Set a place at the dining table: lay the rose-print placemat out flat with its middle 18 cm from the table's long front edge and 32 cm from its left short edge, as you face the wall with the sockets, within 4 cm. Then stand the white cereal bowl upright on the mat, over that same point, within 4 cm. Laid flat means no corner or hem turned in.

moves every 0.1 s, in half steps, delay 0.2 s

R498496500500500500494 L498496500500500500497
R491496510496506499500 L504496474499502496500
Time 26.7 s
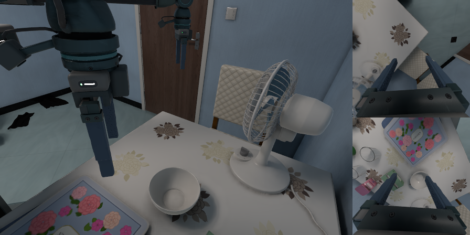C532 R473554305500600499479500598080e448491309 L505554446500600500479500598080e480491440

R484496525492516498489 L516496434497506489493
R477496536489524495500 L521494406496508485500
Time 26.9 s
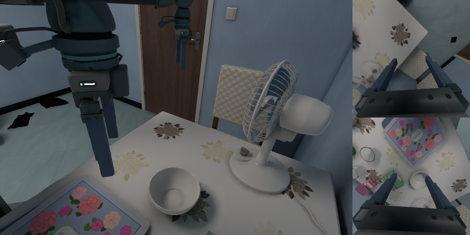C532 R473554305500600499479501598080e448491309 L505554446500600500479500598080e480491440

R474494537487526495483 L521494398494508482497
R475494535487524493500 L519492398494508482500
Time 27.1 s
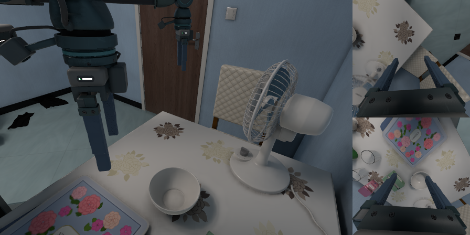C532 R471554308500600496486504599079e446491312 L507554437505600499481502598073e479491435

R475494533490524491495 L515490399494508482497
R476494531490524491500 L510490400494508484500
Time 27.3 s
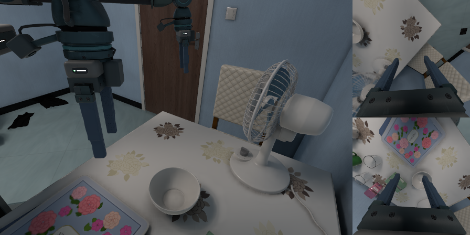C532 R469554312502600491495509599063e443491318 L510553426511599496484505599070e478491427

R476492531490522491495 L508488401492508484497
R476492529490522489500 L507488403491508485500
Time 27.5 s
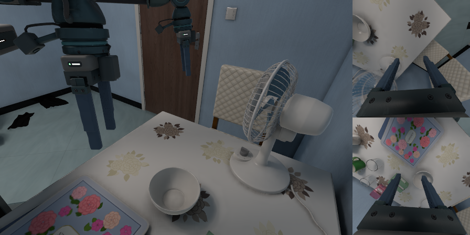C532 R467553315504599487505513599058e439491322 L511553416517598494488508599067e476491419

R477492527491522487495 L503486404491508485497
R477492525493522488500 L499486403491508485500
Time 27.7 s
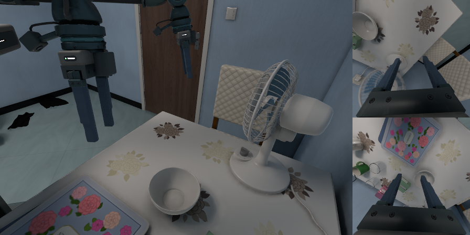C532 R464553318506598482513517598053e436491327 L512552406522597491491511599064e474491412

R477492525493522488495 L497484404491508485497
R475490525493520488500 L494484406489508485500
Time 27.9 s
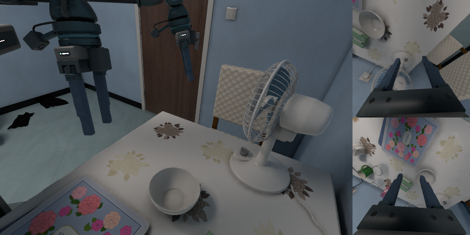C532 R462552321509597478521519596048e432491331 L513551395527595488494514599061e471491405

R478490523495520486495 L492484407489508487500
R478490521495520486500 L489482409489508487500
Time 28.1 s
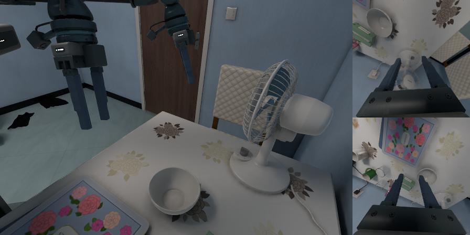C532 R460551324512596475530521593043e428491335 L513550385531594484498518598058e468491398

R479490520496518485496 L487482410491508487495
R479488520496518485500 L484482412491508487500
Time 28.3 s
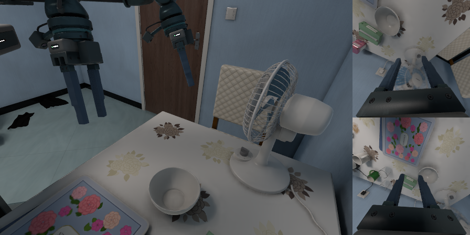C532 R458551326514595472538521590038e425491338 L512548376535591479502522598058e465491392

R479488520497518485500 L482480413488508489497
R484492515498512489500 L480480415488508489500
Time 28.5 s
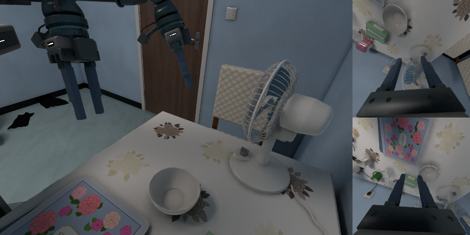C532 R456550328518594469544520587034e421491341 L511547366539589475506524597053e462491386

R490494506499506494500 L477480418488508489500
L480484438492506492500
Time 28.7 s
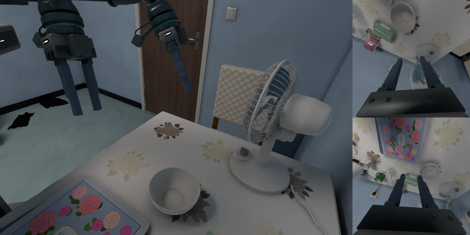C532 R454549330521592467551519584034e417491344 L509545357541586471509528596050e459491381

L489490470
hold
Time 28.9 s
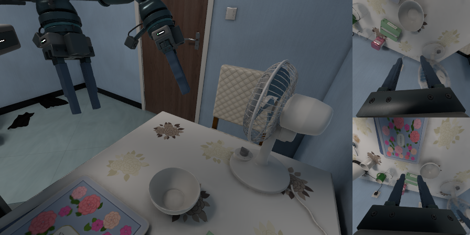C532 R454549330522592467552518583034e415491344 L507544349544584466513531594050e456491376

L500496502
hold
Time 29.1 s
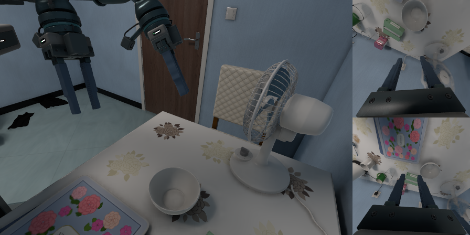C532 R454549330522592467552518583034e415491344 L506543347544583466514532594050e454491374

hold
hold
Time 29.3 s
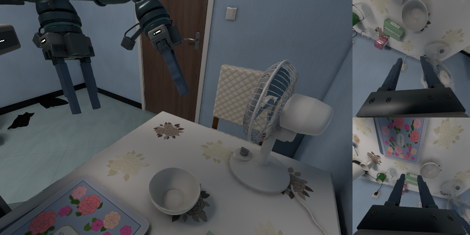C532 R454549330522592467552518583034e415491344 L507543347544583465514532594050e454491374

R496498501 L496496501
hold
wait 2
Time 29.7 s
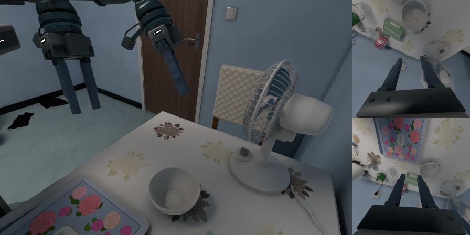C532 R453549330522592467552518583034e415491344 L507543347544583465514532594050e454491374

hold
R498502501 L498500501
R498510501e502514500 L498510501e500514502
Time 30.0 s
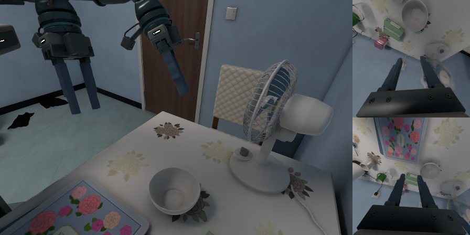C532 R453549330522592467552518583034e415491344 L506543347544583465514532594050e454491374

R498522500e502526500 L498522501e500526502
R498534500e502536500 L498532500e500536502
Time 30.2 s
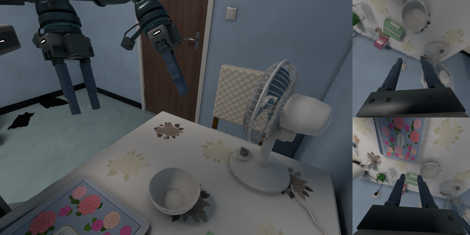C532 R453549330522592467552518583034e415491344 L506544347544583465514532594050e454491374

R498542500e502542499 L498540500e500542500
R498550501e502546499 L498548500e502546499
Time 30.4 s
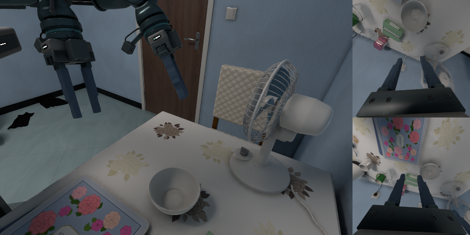C532 R453552330522592467552518583034e415494344 L506547347544583465514532594050e454494374

R498558501e505546495 L498556501e507546496
R498556500e505546495 L498554501e505546497
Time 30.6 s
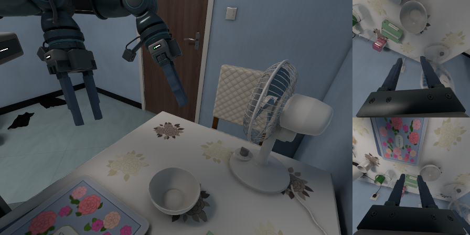C532 R453557330522592467552518583034e415498344 L506551347544583465514532594050e454498374

R498552500e502546499 L498550500e500546500
R498554501e502546500 L496550499e500546500
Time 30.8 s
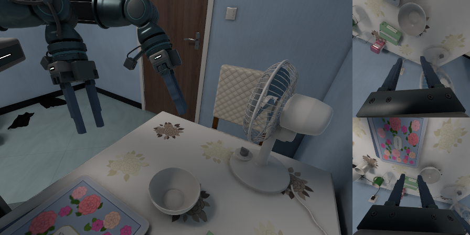C532 R453562330521592468552517584034e416503344 L507557347543584466513531594050e455503374

R498554501e502546500 L496550499e500546500
R498552500e502546500 L498550501e500546500
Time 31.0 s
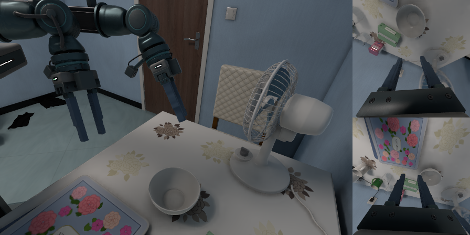C532 R453567330521592468552517584034e416508344 L507562347543584466513531594050e455508374

R498552500e500546500 L498548501e500546500
R498556501e502546499 L498552501e502546500
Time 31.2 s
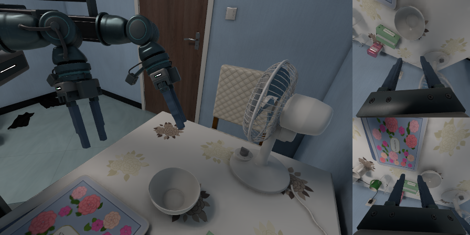C532 R453572330521593468552517584034e416513344 L506567347543584466513531594050e455513373

R498554501e502546499 L498552500497500497500e502546499
R498554500e502546500 L498550500e502546500
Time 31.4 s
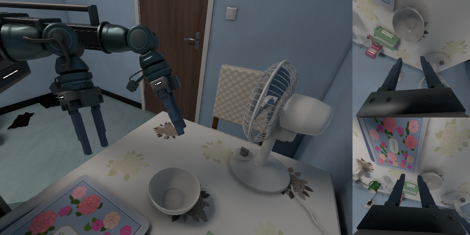C532 R453577330521592468552517584034e416518344 L506572347543584466513531594050e455518374

R498552500e502546500 L498550500e500546500
R498554501e502546500 L498552501e500546500
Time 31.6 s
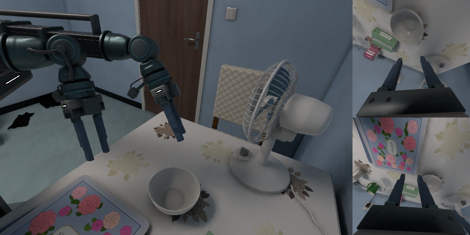C532 R453582330521593468552517584034e416523344 L506577347543584466513531594050e455523374

R498554501e502546500 L498552501e502546499
R498554501e502546500 L498552501e500546500
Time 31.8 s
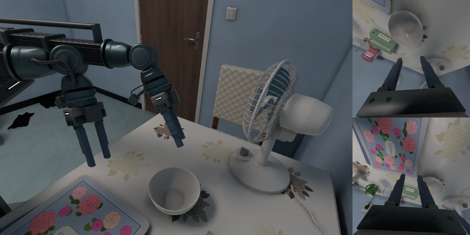C532 R453587330521592468552517584034e416528344 L506582347543584466513531594050e455528374

R498552500e502546500 L498548500e500546500
R498554500e502546500 L498550500e500546500
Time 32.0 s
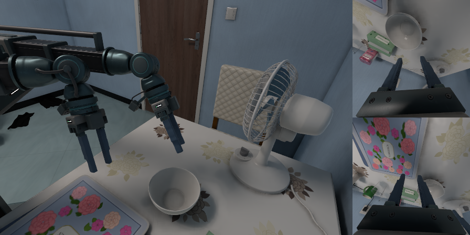C532 R453592330521593468552517584034e416533344 L506587347543584466513531594050e455533374

R498552500e502546500 L498550501e500546500
R498550501e500546502 L498546501e500546500
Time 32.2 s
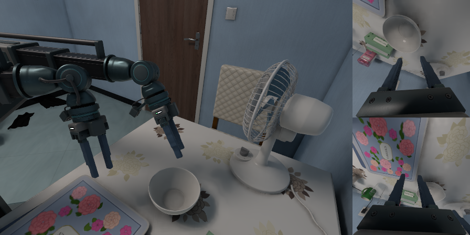C532 R453597330521592468552517584034e416538344 L506592347543584466513532594050e455538374

R498542501e499546504 L498540500e495546503
R498532501e499536504 L498530500e495536503
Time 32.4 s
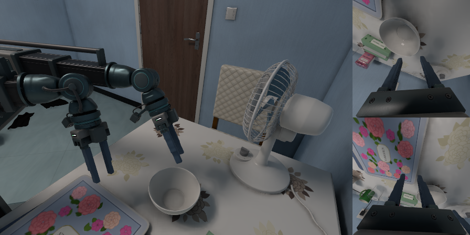C532 R453602330521592468552517584034e416543344 L506597347543584466513531594050e455543374

R498518500e500522502 L498516501e498522501
hold
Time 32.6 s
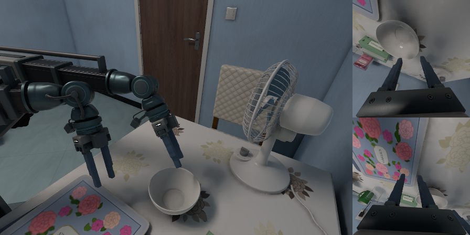C532 R453607330522592467552518583034e415548344 L506601347544583465514532594050e454548374

hold
L500496500
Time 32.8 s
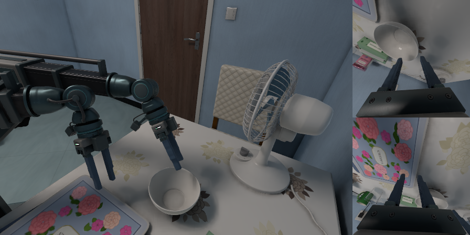C532 R453609330522592467552518583034e415551344 L506603347544583465514532594050e454551374

hold
hold
R507494498497500497500 L503492503499498494500
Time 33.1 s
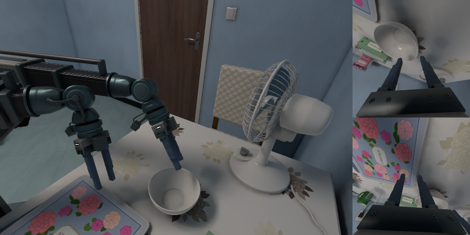C532 R453608330522592467552518583034e415551344 L506603347544583465514532594050e454551374

R515490496494500492500 L507488504498496491500
R513490497 L505490503498498493500
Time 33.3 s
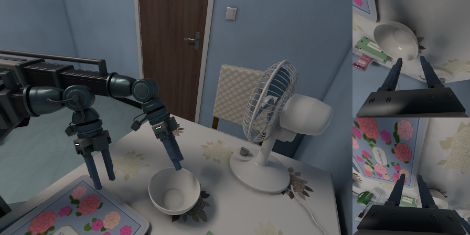C532 R453608330522592467552518583034e415551344 L506603347544583465514532594050e454551374

R504494499497500497500
hold
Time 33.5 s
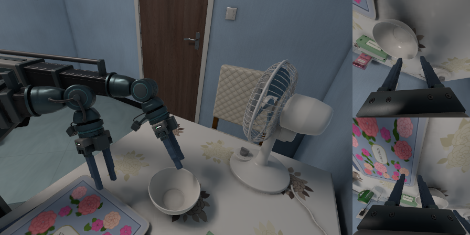C532 R455608330524591465553518583034e416551345 L507602347547581465513532594050e453551374

hold
hold
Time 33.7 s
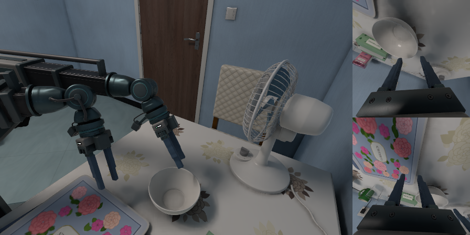C532 R456607330525590464553519583034e416551345 L508601348548581465514533594050e453551375

R496508501e498510500 L498506500e499510498
R498524501e498526500 L498524500e499526498
R498542500e500540498 L498540500e500540498
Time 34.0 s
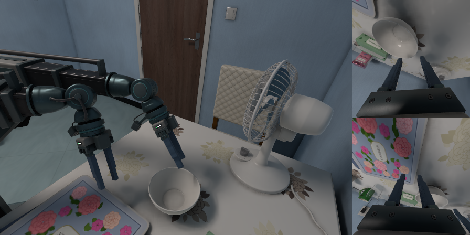C532 R456607330525590464553519583034e416551345 L508601348548581465514533594050e453551375

R498552500e501546496 L498552500e503546497
R498556500e501548494 L498554500e505548495
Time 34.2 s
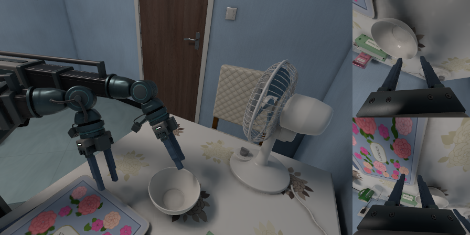C532 R456609330525590464553519583034e416553345 L508604348548580465514533594050e453553375

R498552500e501546496 L498552501e503546497
R498544500e498546501 L498542501e496546501
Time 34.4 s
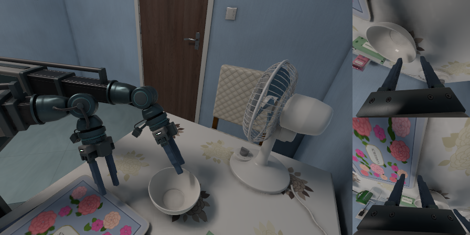C532 R456615330524590464553519583034e416558345 L508609347548581465514532594050e453558375

R498528501e495534503 L498526501e495534503
hold
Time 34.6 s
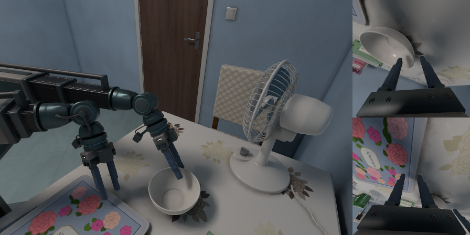C532 R456620330524590465553518583034e416563345 L508614347547581465513532594050e454563374

hold
hold
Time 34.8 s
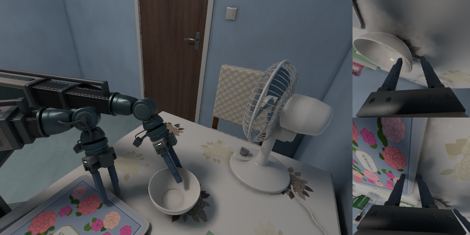C532 R456624330525590464553519583034e416567345 L508618348548580465514533594050e453567375

hold
hold
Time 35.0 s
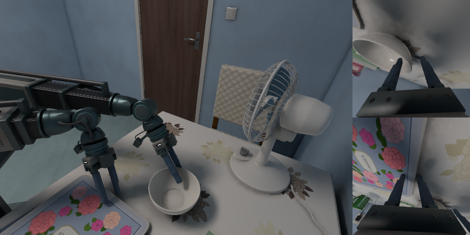C532 R456624330525590464553519583034e416567345 L508618348548580465514533593050e453567375

L500498500
R498502500 L500500500
L498502500
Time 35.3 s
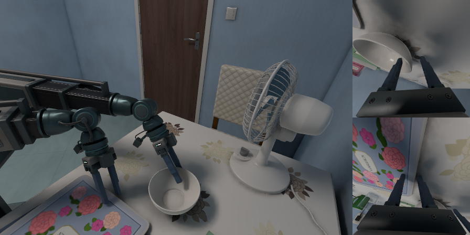C532 R456624330525590464553519583034e416567345 L508618348548580465514533593050e453567375

hold
hold
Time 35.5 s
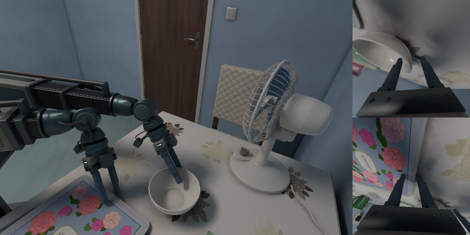C532 R456624330525590464553519583034e416567345 L508618348548580465514533593050e453567375

hold
R500500500
R500502500 L498502501
R498504501 L498504501
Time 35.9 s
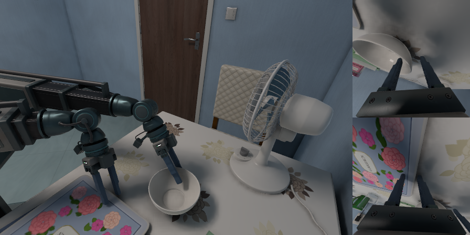C532 R456624330525590464553519583034e416568345 L508618347548581465514533594050e453568375

hold
L500498500
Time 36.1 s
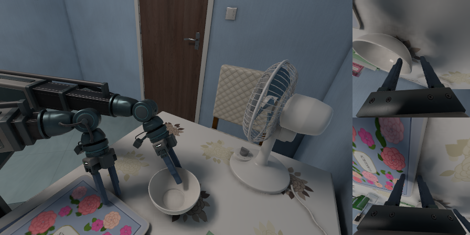C532 R456625330525590464553519583034e416568345 L508619347548580465514533593050e453568375

hold
hold
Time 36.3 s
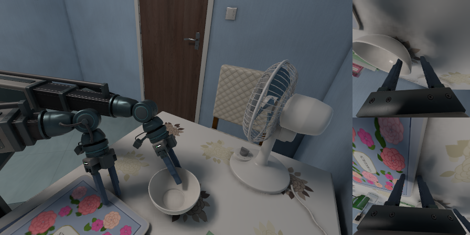C532 R456625330525589463553519583034e416569346 L508619348548580465514533593050e453569375

R498500500502500500466 L498498500500500500460
L498498500500500500460
L498498500500500500460
L500498500
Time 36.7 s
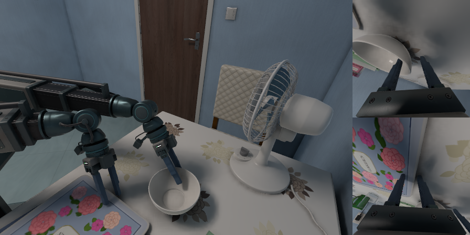C532 R456625330525589463553520583034e416569346 L508619348548580465514533593050e453569375

L500498500500500500460
L500500500500500500468
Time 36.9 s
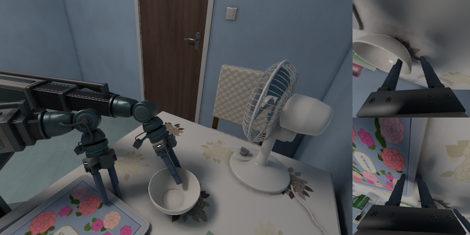C532 R455625329525589462553520582025e416569346 L508619348548580465514533593046e453569375

hold
hold
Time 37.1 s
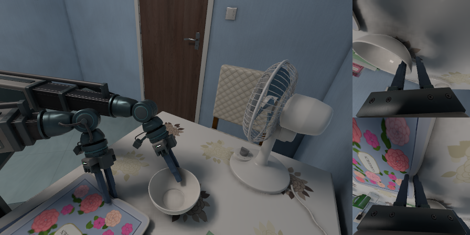C532 R455625329524589462553521582014e416569346 L508619347548580465514533593017e453569375

hold
hold
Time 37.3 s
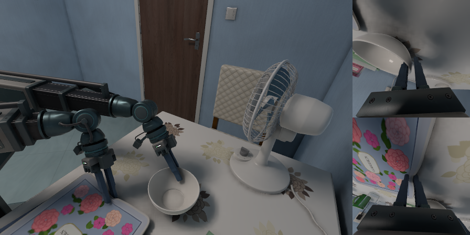C532 R455625329524589462553521582014e416569346 L508619347548580465514533593014e453569375

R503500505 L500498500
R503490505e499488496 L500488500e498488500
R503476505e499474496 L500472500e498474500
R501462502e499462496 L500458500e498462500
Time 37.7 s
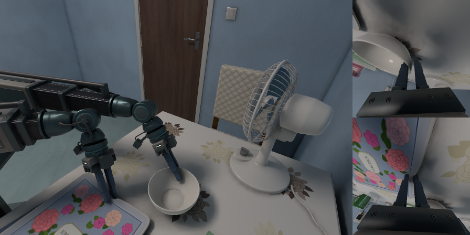C532 R455624329524589462553521582013e416569346 L508619347548580465514532594014e453569375

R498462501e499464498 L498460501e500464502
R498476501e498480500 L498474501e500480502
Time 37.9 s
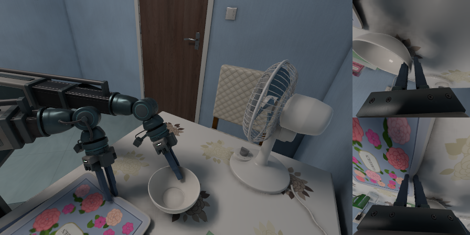C532 R456622330525590463553519583013e416566346 L508616347548581465514532594014e453566375

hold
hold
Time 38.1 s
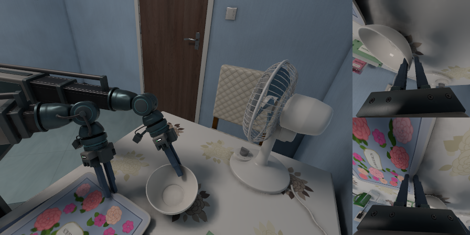C532 R456618330525590464553519583013e416562345 L508613348548580465514532594017e453562375

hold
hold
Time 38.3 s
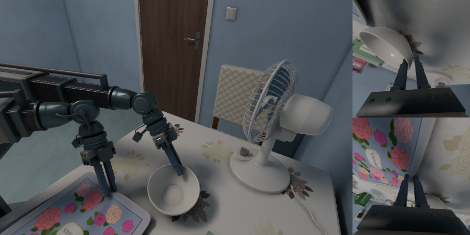C532 R456618330525590464553519583013e416562345 L508612348548580465514533594018e453562375

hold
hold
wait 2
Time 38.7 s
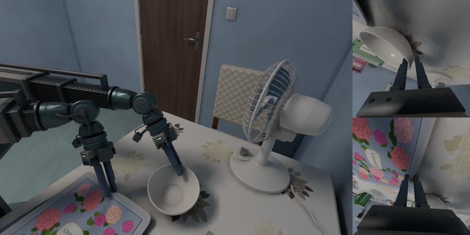C532 R456618330525590463553519583013e416562346 L508612348548580465514533593020e453562375

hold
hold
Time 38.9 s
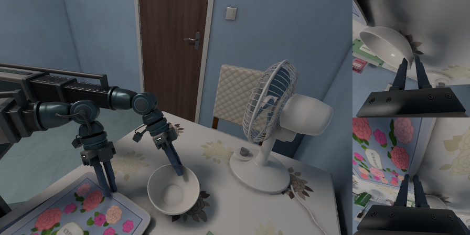C532 R456618330525590463553519583013e416562345 L508612348548580465514533593016e453562375

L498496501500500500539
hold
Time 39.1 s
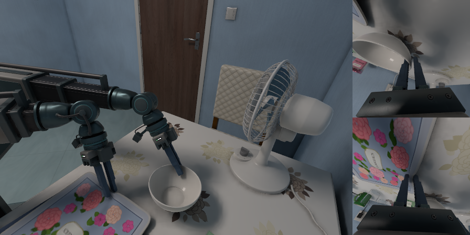C532 R456618330525590463553519583013e416562345 L508612347548580465514532594011e453562375

hold
hold
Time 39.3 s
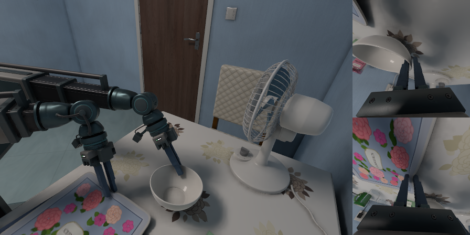C532 R456618330525590463553519583013e416562345 L508612348548581465514532594011e453562375

hold
hold
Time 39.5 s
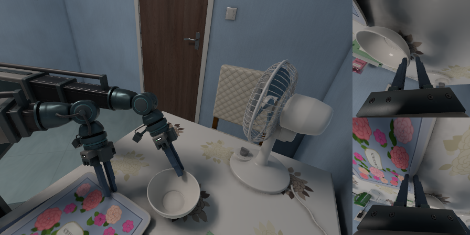C532 R456618330525590463553519583013e416562346 L508612347548580465514532594030e453562375

hold
hold
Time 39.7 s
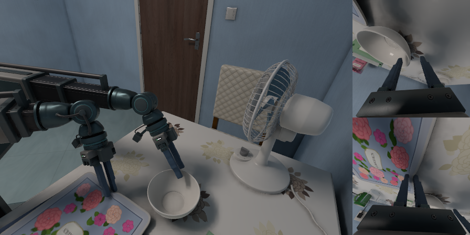C532 R456618330525590463553519583013e416562346 L508612348548580465514532594050e453562375

hold
hold
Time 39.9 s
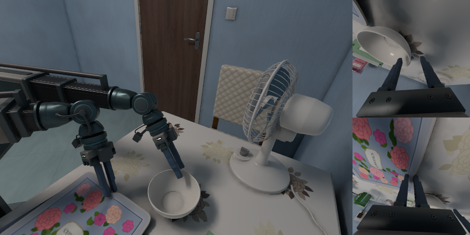C532 R456618330525590463553519583013e416562346 L508612348548580465514532594050e453562375

L495496488
L493496480500498498500
L494496482
L496496493
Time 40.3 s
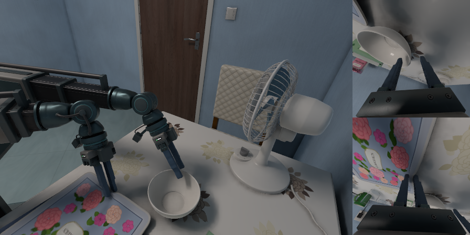C532 R456618330525590463553519583013e416562346 L508612347548580465514533594050e453562374

hold
hold
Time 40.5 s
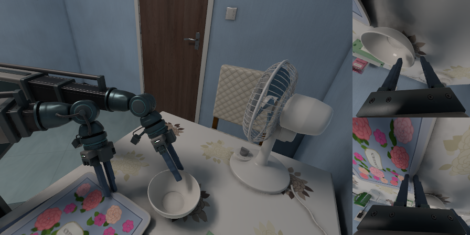C532 R456618330525590463553519583013e416562346 L507612345549580466513532594050e452562372

hold
R498502500 L498500500
R498514500e499518498 L498514500e501518502
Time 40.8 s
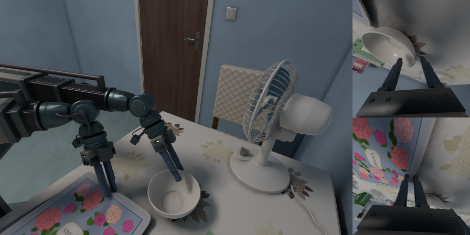C532 R456618330525590463553519583013e416562346 L507612345549580466513532594050e452562372

R498528500e498532500 L498528500e501532502
R498536500e498538500 L500534502e501538502
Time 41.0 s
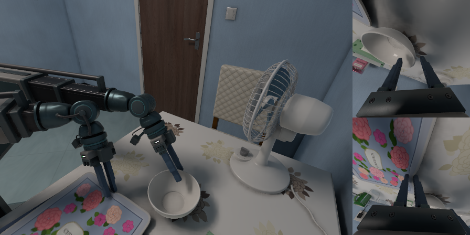C532 R456619330525590464553519583013e416562345 L507613345549580465513532594050e452562372

R498528501e498530500 L500526502e501530502
hold
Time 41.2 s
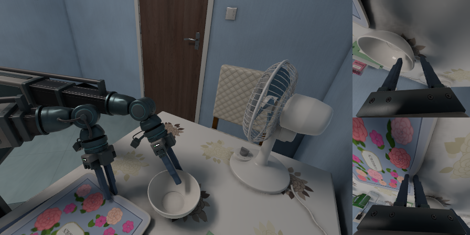C532 R456622330525590463553519583013e416565345 L507616344549580465513532594050e452565372

L498500500
hold
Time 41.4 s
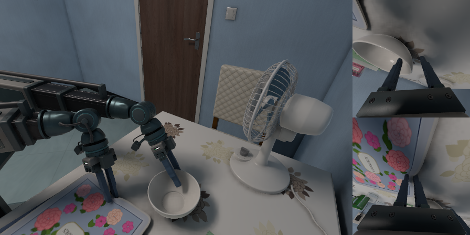C532 R456625330525589462553520583013e416568346 L507619345549580465514532594050e452568372

hold
L500500500500500500460
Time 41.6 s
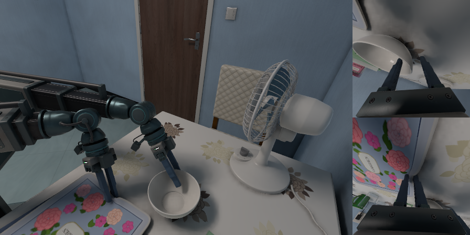C532 R456624330525589462553520583013e416569346 L507619345549580465513532594050e452569372

L500500500500500500460
L500500500498500500460
hold
L500500500500500500460
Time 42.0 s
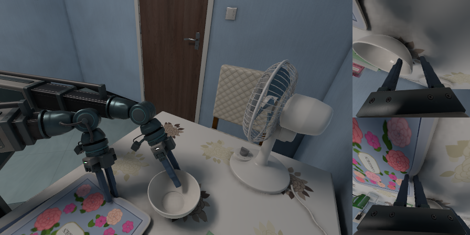C532 R456625330525589462553520583013e416569346 L507619345549580465513532594050e452569372

L500500500500500500468
hold
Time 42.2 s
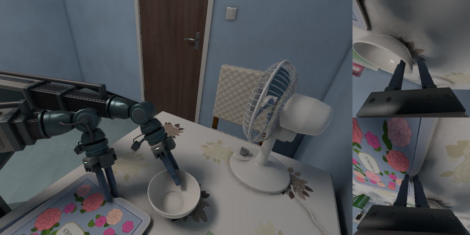C532 R456625330525589462553520583013e416569346 L507619345549580465513533594024e452569372

hold
hold
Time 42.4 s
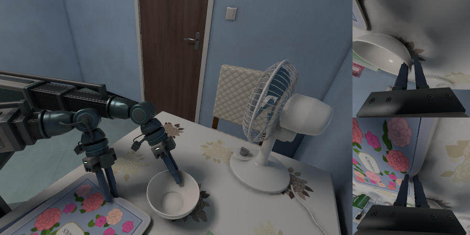C532 R456625330525589462553520583013e416569346 L507619345549580465513532594014e452569372

hold
L498496500
R500492500e499490494 L498486500e498490501
R500476500e499474494 L500472500e500474500
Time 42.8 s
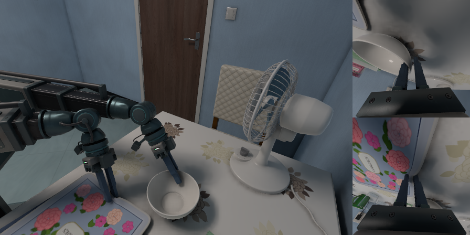C532 R456625330525589462553520583013e416569346 L507619345549580465513533594013e452569372

R498462500e499462496 L500458500e502462500
R496462501e499464498 L498460500e500464502
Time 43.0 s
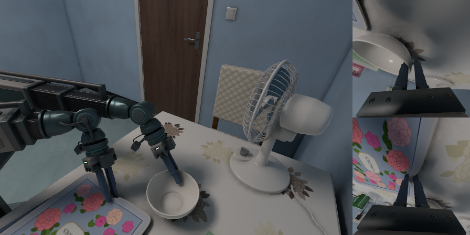C532 R456624330525589463553520583013e416568346 L507618345549580466513532594013e452568372

R498476501e498480500 L496472499e500480502
hold
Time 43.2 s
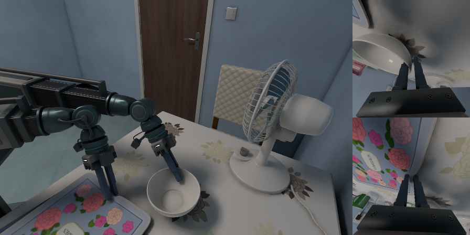C532 R456621330525590464553519583013e416564345 L507615345549580466513532594013e452564372

hold
hold
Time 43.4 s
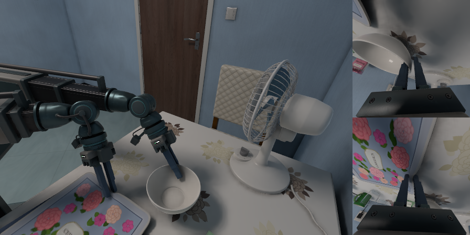C532 R456618330525590464553519583013e416562345 L507612345549580466513532594013e452562372

hold
L505494528
R499498504 L513494557
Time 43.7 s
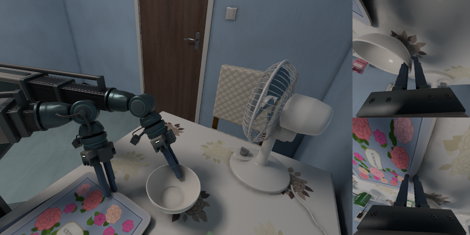C532 R456618330525590464553519583013e416562345 L507612344549580466513532594013e452562372

R506498526 L517496574
R515498549500500498500 L519496575498500500500
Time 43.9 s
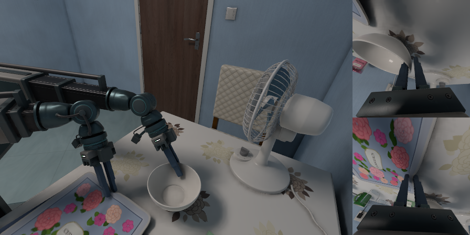C532 R456618330525590464553519583013e416562346 L508612348549580465513532594013e452562373

R521498565 L520496579
R522498571 L521494583
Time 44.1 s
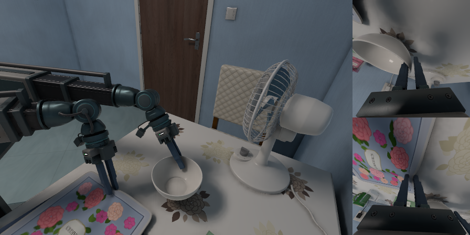C532 R457618333525590464553519583013e417562347 L510612356549580465514532594013e454562380

R525498576 L522494588
R528498579502502500500 L521496590
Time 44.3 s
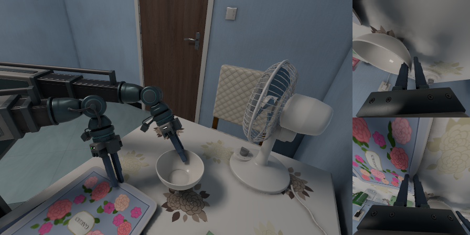C532 R459618340525590463553519583013e419562352 L512612364549580465514533594013e456562387

R533498582 L524496594
R536496587 L525494599
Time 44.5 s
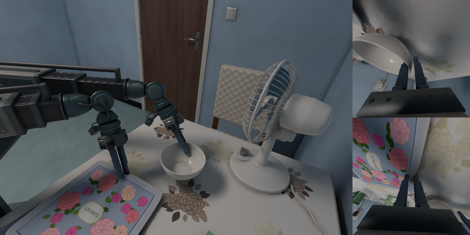C532 R462618348525590463553519583013e422562359 L515612373549580465514533594013e458562395

R541496592502500499500 L527494601
R543498595 L525496599
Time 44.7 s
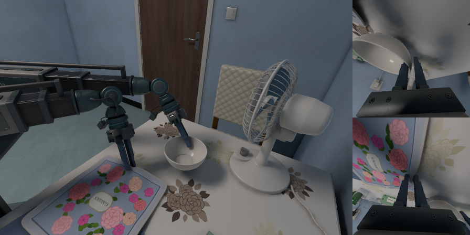C532 R466618357525590464554519582013e426562366 L518612384549580465514532594013e461562403

R546500591505500497500 L526496597
R546500589507500498500 L525496593
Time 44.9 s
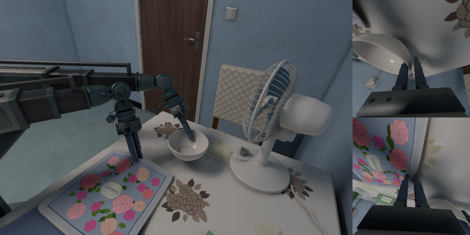C532 R470618367525590464554518582013e431562375 L520612394549580465514532594013e464562412

R546500583509498496500 L522494588
R543502578511498497500 L521496583
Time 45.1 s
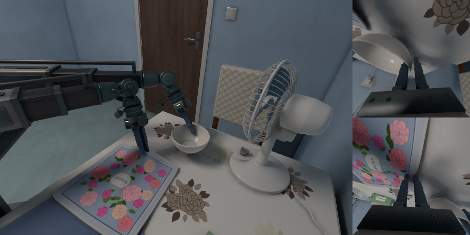C532 R475619376526590465554516582013e436562383 L523612404549580465514533594013e467562421

R540502572511498497500 L520496579
R541502568511498497500 L519496575
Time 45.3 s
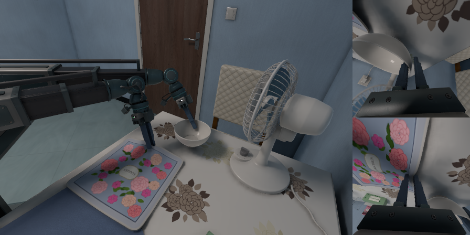C532 R480619385527591468554513583013e441562390 L526612414549580465514532594013e469562429

R540500563512498495500 L518494570
R537500558512500495500 L517494564
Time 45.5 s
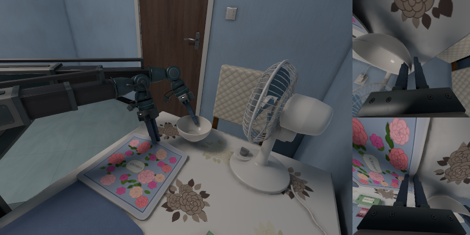C532 R485620392528592472554510584013e445562395 L528612422549580465514532594013e472562436

R536500554512500495500 L509494539
R532500547509498496527 L501496513
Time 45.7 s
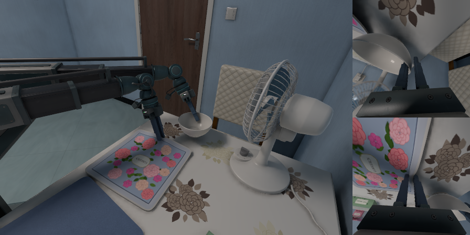C532 R489620399529592475553505584013e449562399 L530612429549580465514532594013e474562443

R520498529507498498500
hold
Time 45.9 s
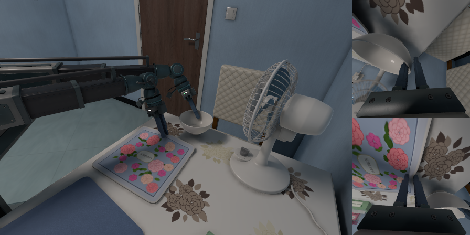C532 R493620405531593479553502585013e452562402 L531612433549580465514533594013e476562447

hold
hold
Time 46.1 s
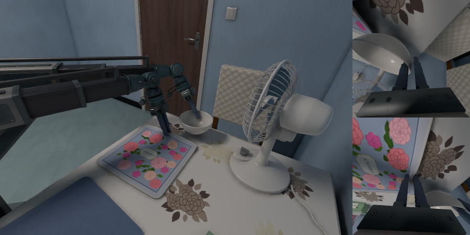C532 R495620407531593481553500585013e454562405 L531612433549580465514532594013e476562447

L498494500
hold
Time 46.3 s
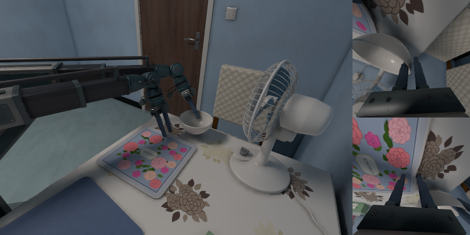C532 R495620407531593481553500585039e454562405 L531612433549580465514532594013e476562447

L498494500498500501500
hold
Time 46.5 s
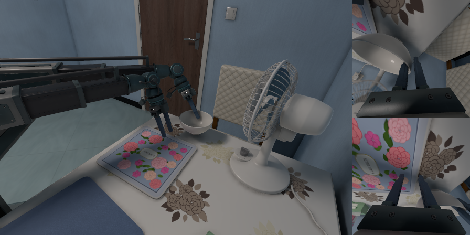C532 R495620407531593481553500585040e454562405 L531612433549580465514532594013e476562447

hold
hold
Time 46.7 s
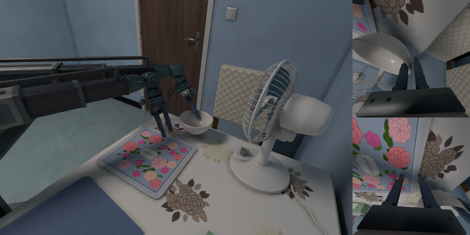C532 R495620407531593481553500585040e454562404 L531612433549580465513533594013e476562447

hold
L499494498
L499494496
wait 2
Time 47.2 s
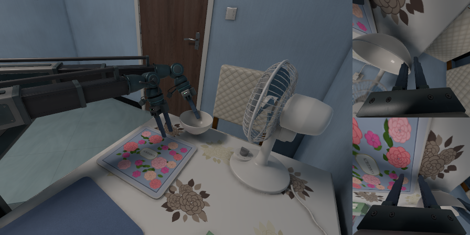C532 R495620407531593481553500585040e454562404 L531612433549580465513533594013e476562447

hold
R513486482495502488506 L496494499
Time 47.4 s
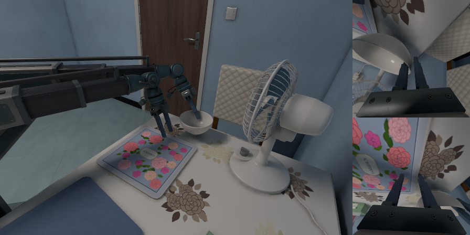C532 R495620407531593481553500585040e454562404 L531612432549580465513533594013e476562447

R526474463491502479516 L496494499500500500500
R524468450495498472500
R514470444499494471516 L495494497
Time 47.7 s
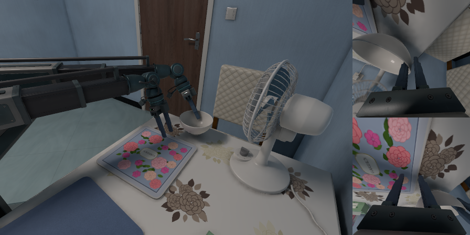C532 R496620406534592480553499585040e453562404 L531612432549580465513533594013e476562447

R505474427501490478500 L477494486498498500500
R503480412499486485505 L459494474498494500500
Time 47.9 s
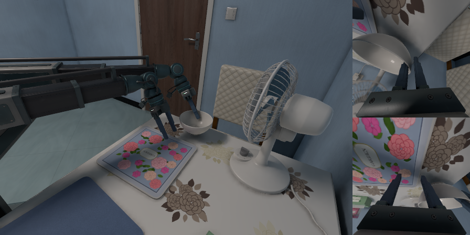C532 R499617401542588477553496585056e451562401 L531612432549580466513532594013e476562447

R501484402498484491500 L445494464500492500500
R499488403495484495503 L441494463500492500500
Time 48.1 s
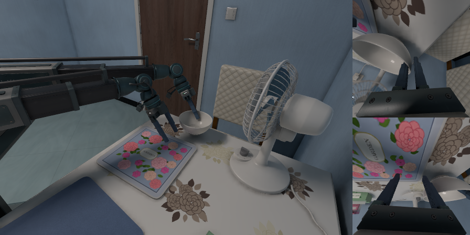C532 R499615394550584479549492587063e446562393 L529612432549580466513532594013e474562446

R497492404494486499500 L436496460500494502500
R494494408494486501503 L432496459498492501500
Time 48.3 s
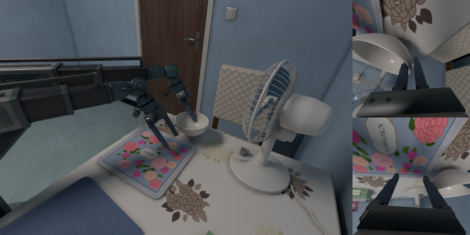C532 R500614384554582482544491589068e443562383 L524612428550580467510532594013e468562442

R489496409494484501500 L427494453498490501500
R484496412494482501500 L424494450498490500500
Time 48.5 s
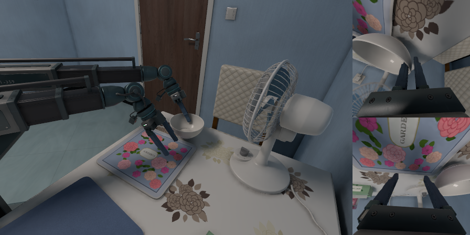C532 R499613374556581483539492592071e442562374 L517612424551580469508532594013e461562437

R481496411494482501500 L422496450500490500500
R476498414496482501504 L422496450498490500500
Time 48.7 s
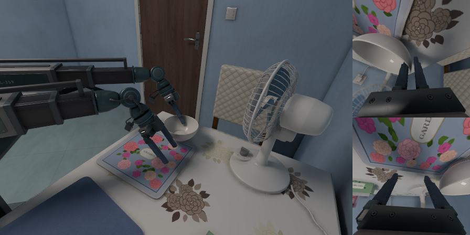C532 R499613365556581485534494594074e440562365 L510612419552580470504532595013e453562432

R473498417496482501500 L425496453498490501500
R468498420496480501500 L428496456498492501500
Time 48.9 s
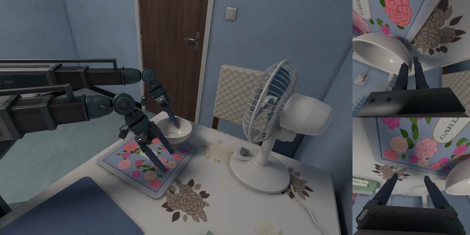C532 R497613356557581487527497596074e437562356 L502612414553580473501532595013e444562426

R465498424496478501500 L436496460498492500500
R460496426498478500500 L439494462498492500500
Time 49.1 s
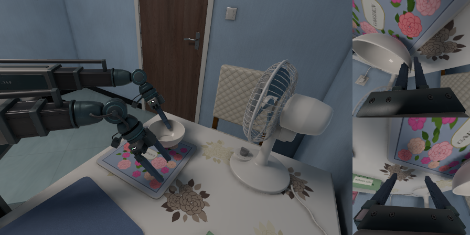C532 R494613347557582490521498598078e434562347 L494612409554580475497532595013e436562421

R459494432499478498500 L445494466498492500500
R457494438499478498500 L452496470498494500500
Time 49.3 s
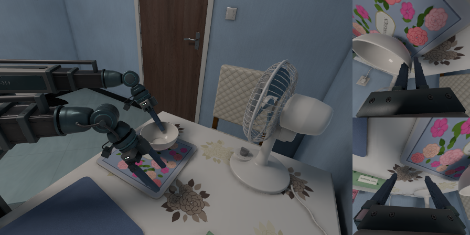C532 R491613339557582493513499599078e430562339 L488612405554580476494532595013e429562417

R471494460499484498500 L470496480
L485496492
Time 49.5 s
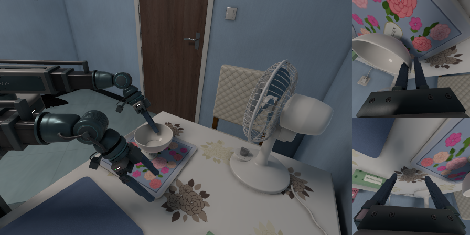C532 R487613331558581498505499600078e425562331 L482612401555580478491532594013e422562413

hold
hold
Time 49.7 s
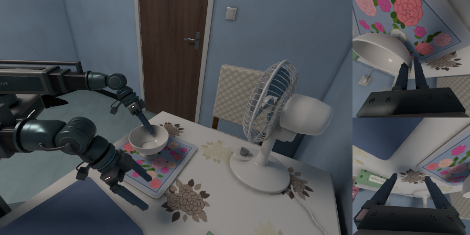C532 R483613326559581501498500600078e421562325 L478612398556580478490532594013e418562410

hold
hold
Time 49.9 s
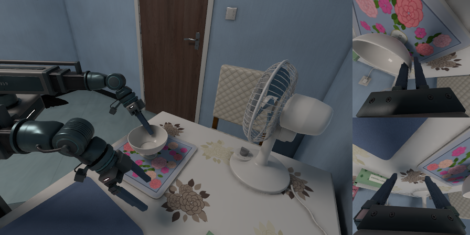C532 R483613326559581502497500600078e421562325 L478612398556580478490532594013e418562410

R498500500 L498498500
R498510500e498514500 L498510500e499514498
R498524500e498528500 L498524500e499528498
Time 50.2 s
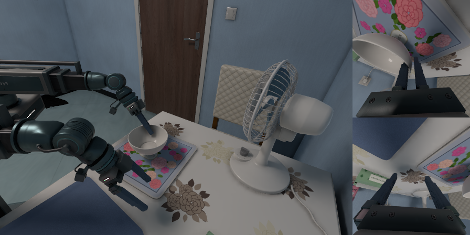C532 R483613326559581501498500600078e421562325 L478612398556580478490532594013e418562410

R498530500e498534500 L498530500e498534500
R498522500e498526500 L498522500e498526500
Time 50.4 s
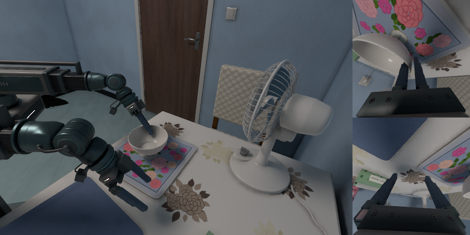C532 R483613326559581501498500600078e421563325 L478613398556580478490532594013e418563410

hold
hold
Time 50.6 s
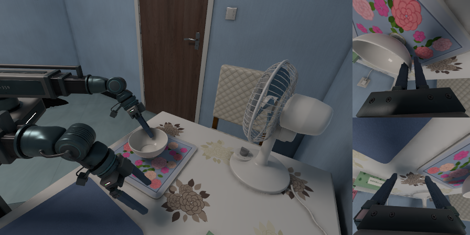C532 R483617326559581501498500600078e421566325 L478617398556580478490532594013e418566410

hold
hold
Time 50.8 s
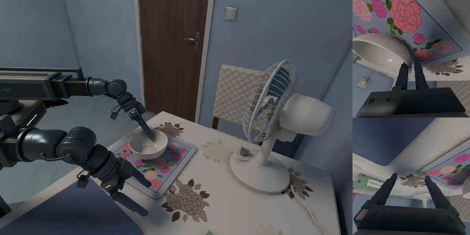C532 R483619326559581501498500600078e421568325 L478618398556580478490533594013e418568411

R498498501 L498498501502500499540
L498498501502500499540
L498498500500500500540
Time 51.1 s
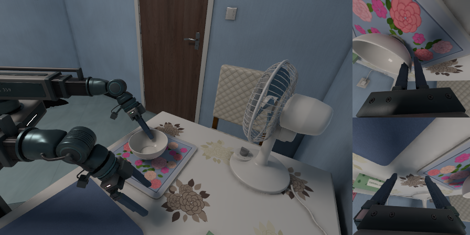C532 R483618326559581501498500600078e421568325 L478618398556580478490533594013e418568410

L500498500500500500540
L500498500500500500526
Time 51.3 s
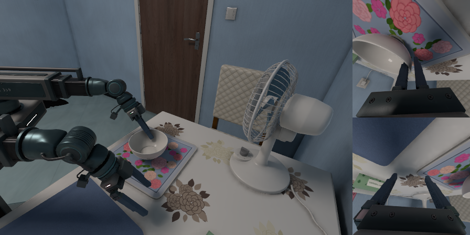C532 R483618326559581501498500600078e421568325 L478618398556580479490532594014e418568410

hold
hold
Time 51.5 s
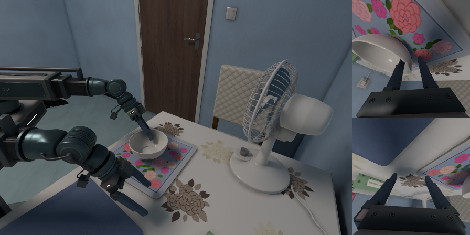C532 R483618326559581501498500600078e421568325 L478618398556580479490532594043e418568410

hold
hold
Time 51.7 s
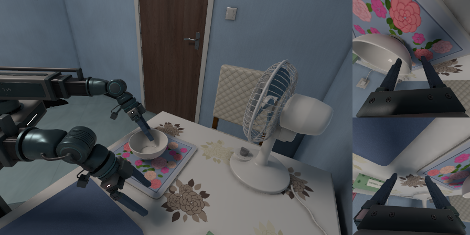C532 R483618326559581501498500600078e421568325 L478618398556580479490532594055e418568410

hold
R498496500 L498496501
R498486500e498490500 L498486501e498490500
R498472500e500474500 L498472500e498474500
R498456500e498462500 L498456500e498462500
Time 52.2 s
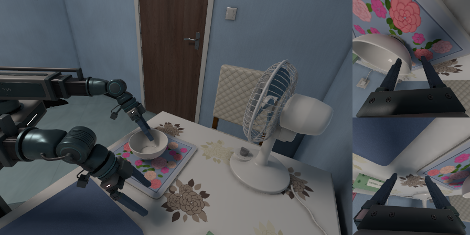C532 R483618326559581501498500600078e421568325 L478618398556580479490532594055e418568410

R498444500e494454499 L498444500e494454501
R498436500e492452500 L498438500e491452502
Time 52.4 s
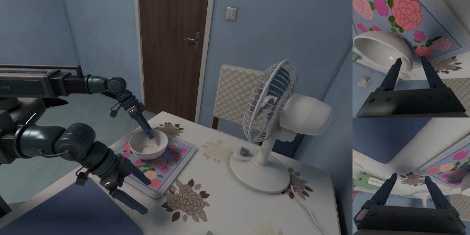C532 R483615326559581501498500600078e421565325 L478615398556580479490532594055e418565410

R498440500e494454501 L498440500e494454501
R500442500e498454500 L498442501e496454501
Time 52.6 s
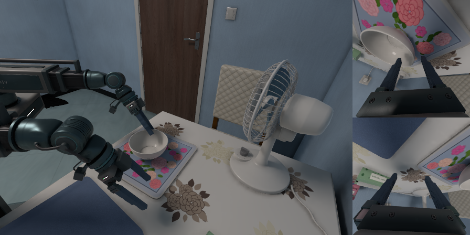C532 R483610326560580501498500600078e420560325 L478609398557580478490533594055e418560410

R500444500e500454500 L500444502e498454500
R498442501e498454500 L500442500e498454500
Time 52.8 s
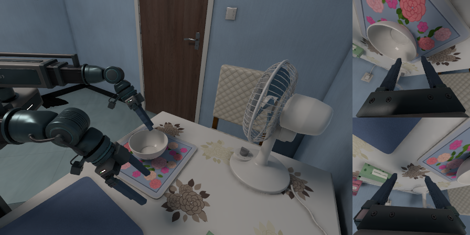C532 R483604326560580501498500600078e420555325 L478604398557579478490533594055e417555410

R498444501e498454500 L498444500e498454500
R498444500e500454500 L498444500e498454500
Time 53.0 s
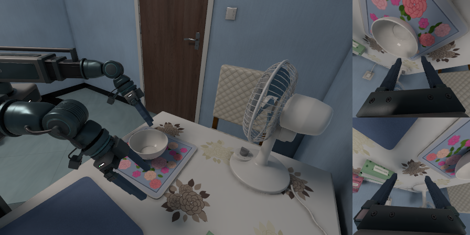C532 R483599326560580501498500600078e420550325 L478599399557579478490533594055e417550411

R500450500e504454499 L498450500e502454499
R498462500e506460499 L498462500e507460498
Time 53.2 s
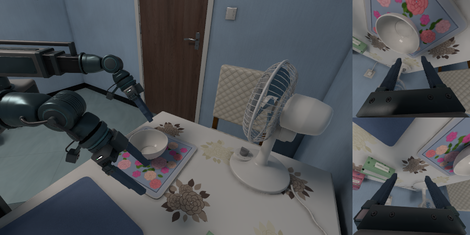C532 R483594326560580502498500600078e420545325 L478594398557579478490533594055e417545410

hold
R498494500
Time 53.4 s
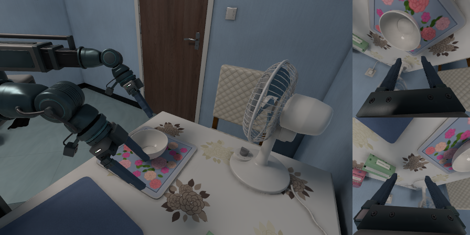C532 R483590326560580501498500600078e420540325 L478589398556580478490533594055e417540410

hold
hold
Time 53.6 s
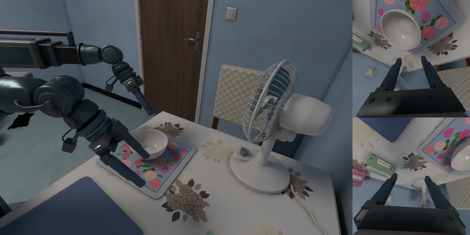C532 R483588326559581501498500600078e421537325 L478588398556580479490532594055e418537410

hold
hold
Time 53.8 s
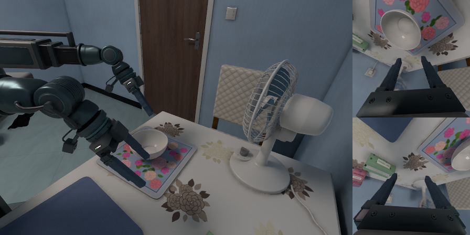C532 R483589326559581501498500600078e421538325 L478588398556580479490532594055e418538410

hold
hold
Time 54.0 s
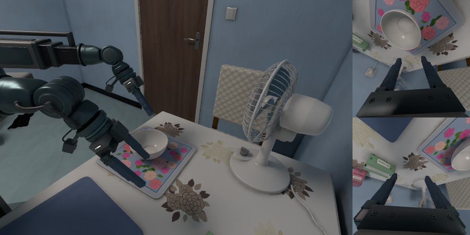C532 R483589326559581501498500600078e421538325 L478588398556580479490532594055e418538410

hold
hold
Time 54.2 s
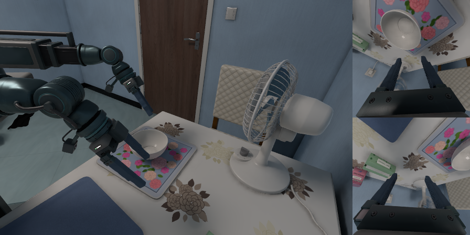C532 R483589326559581501498500600078e421538325 L478588398556580479490532594055e418538410

hold
hold
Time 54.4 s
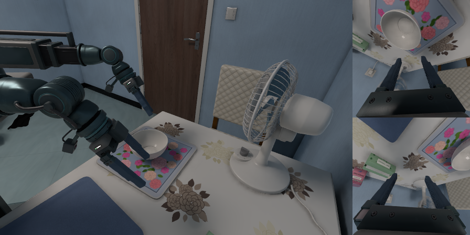C532 R483589326559581501498500600078e421538325 L478588398556580479490532594055e418538410

done
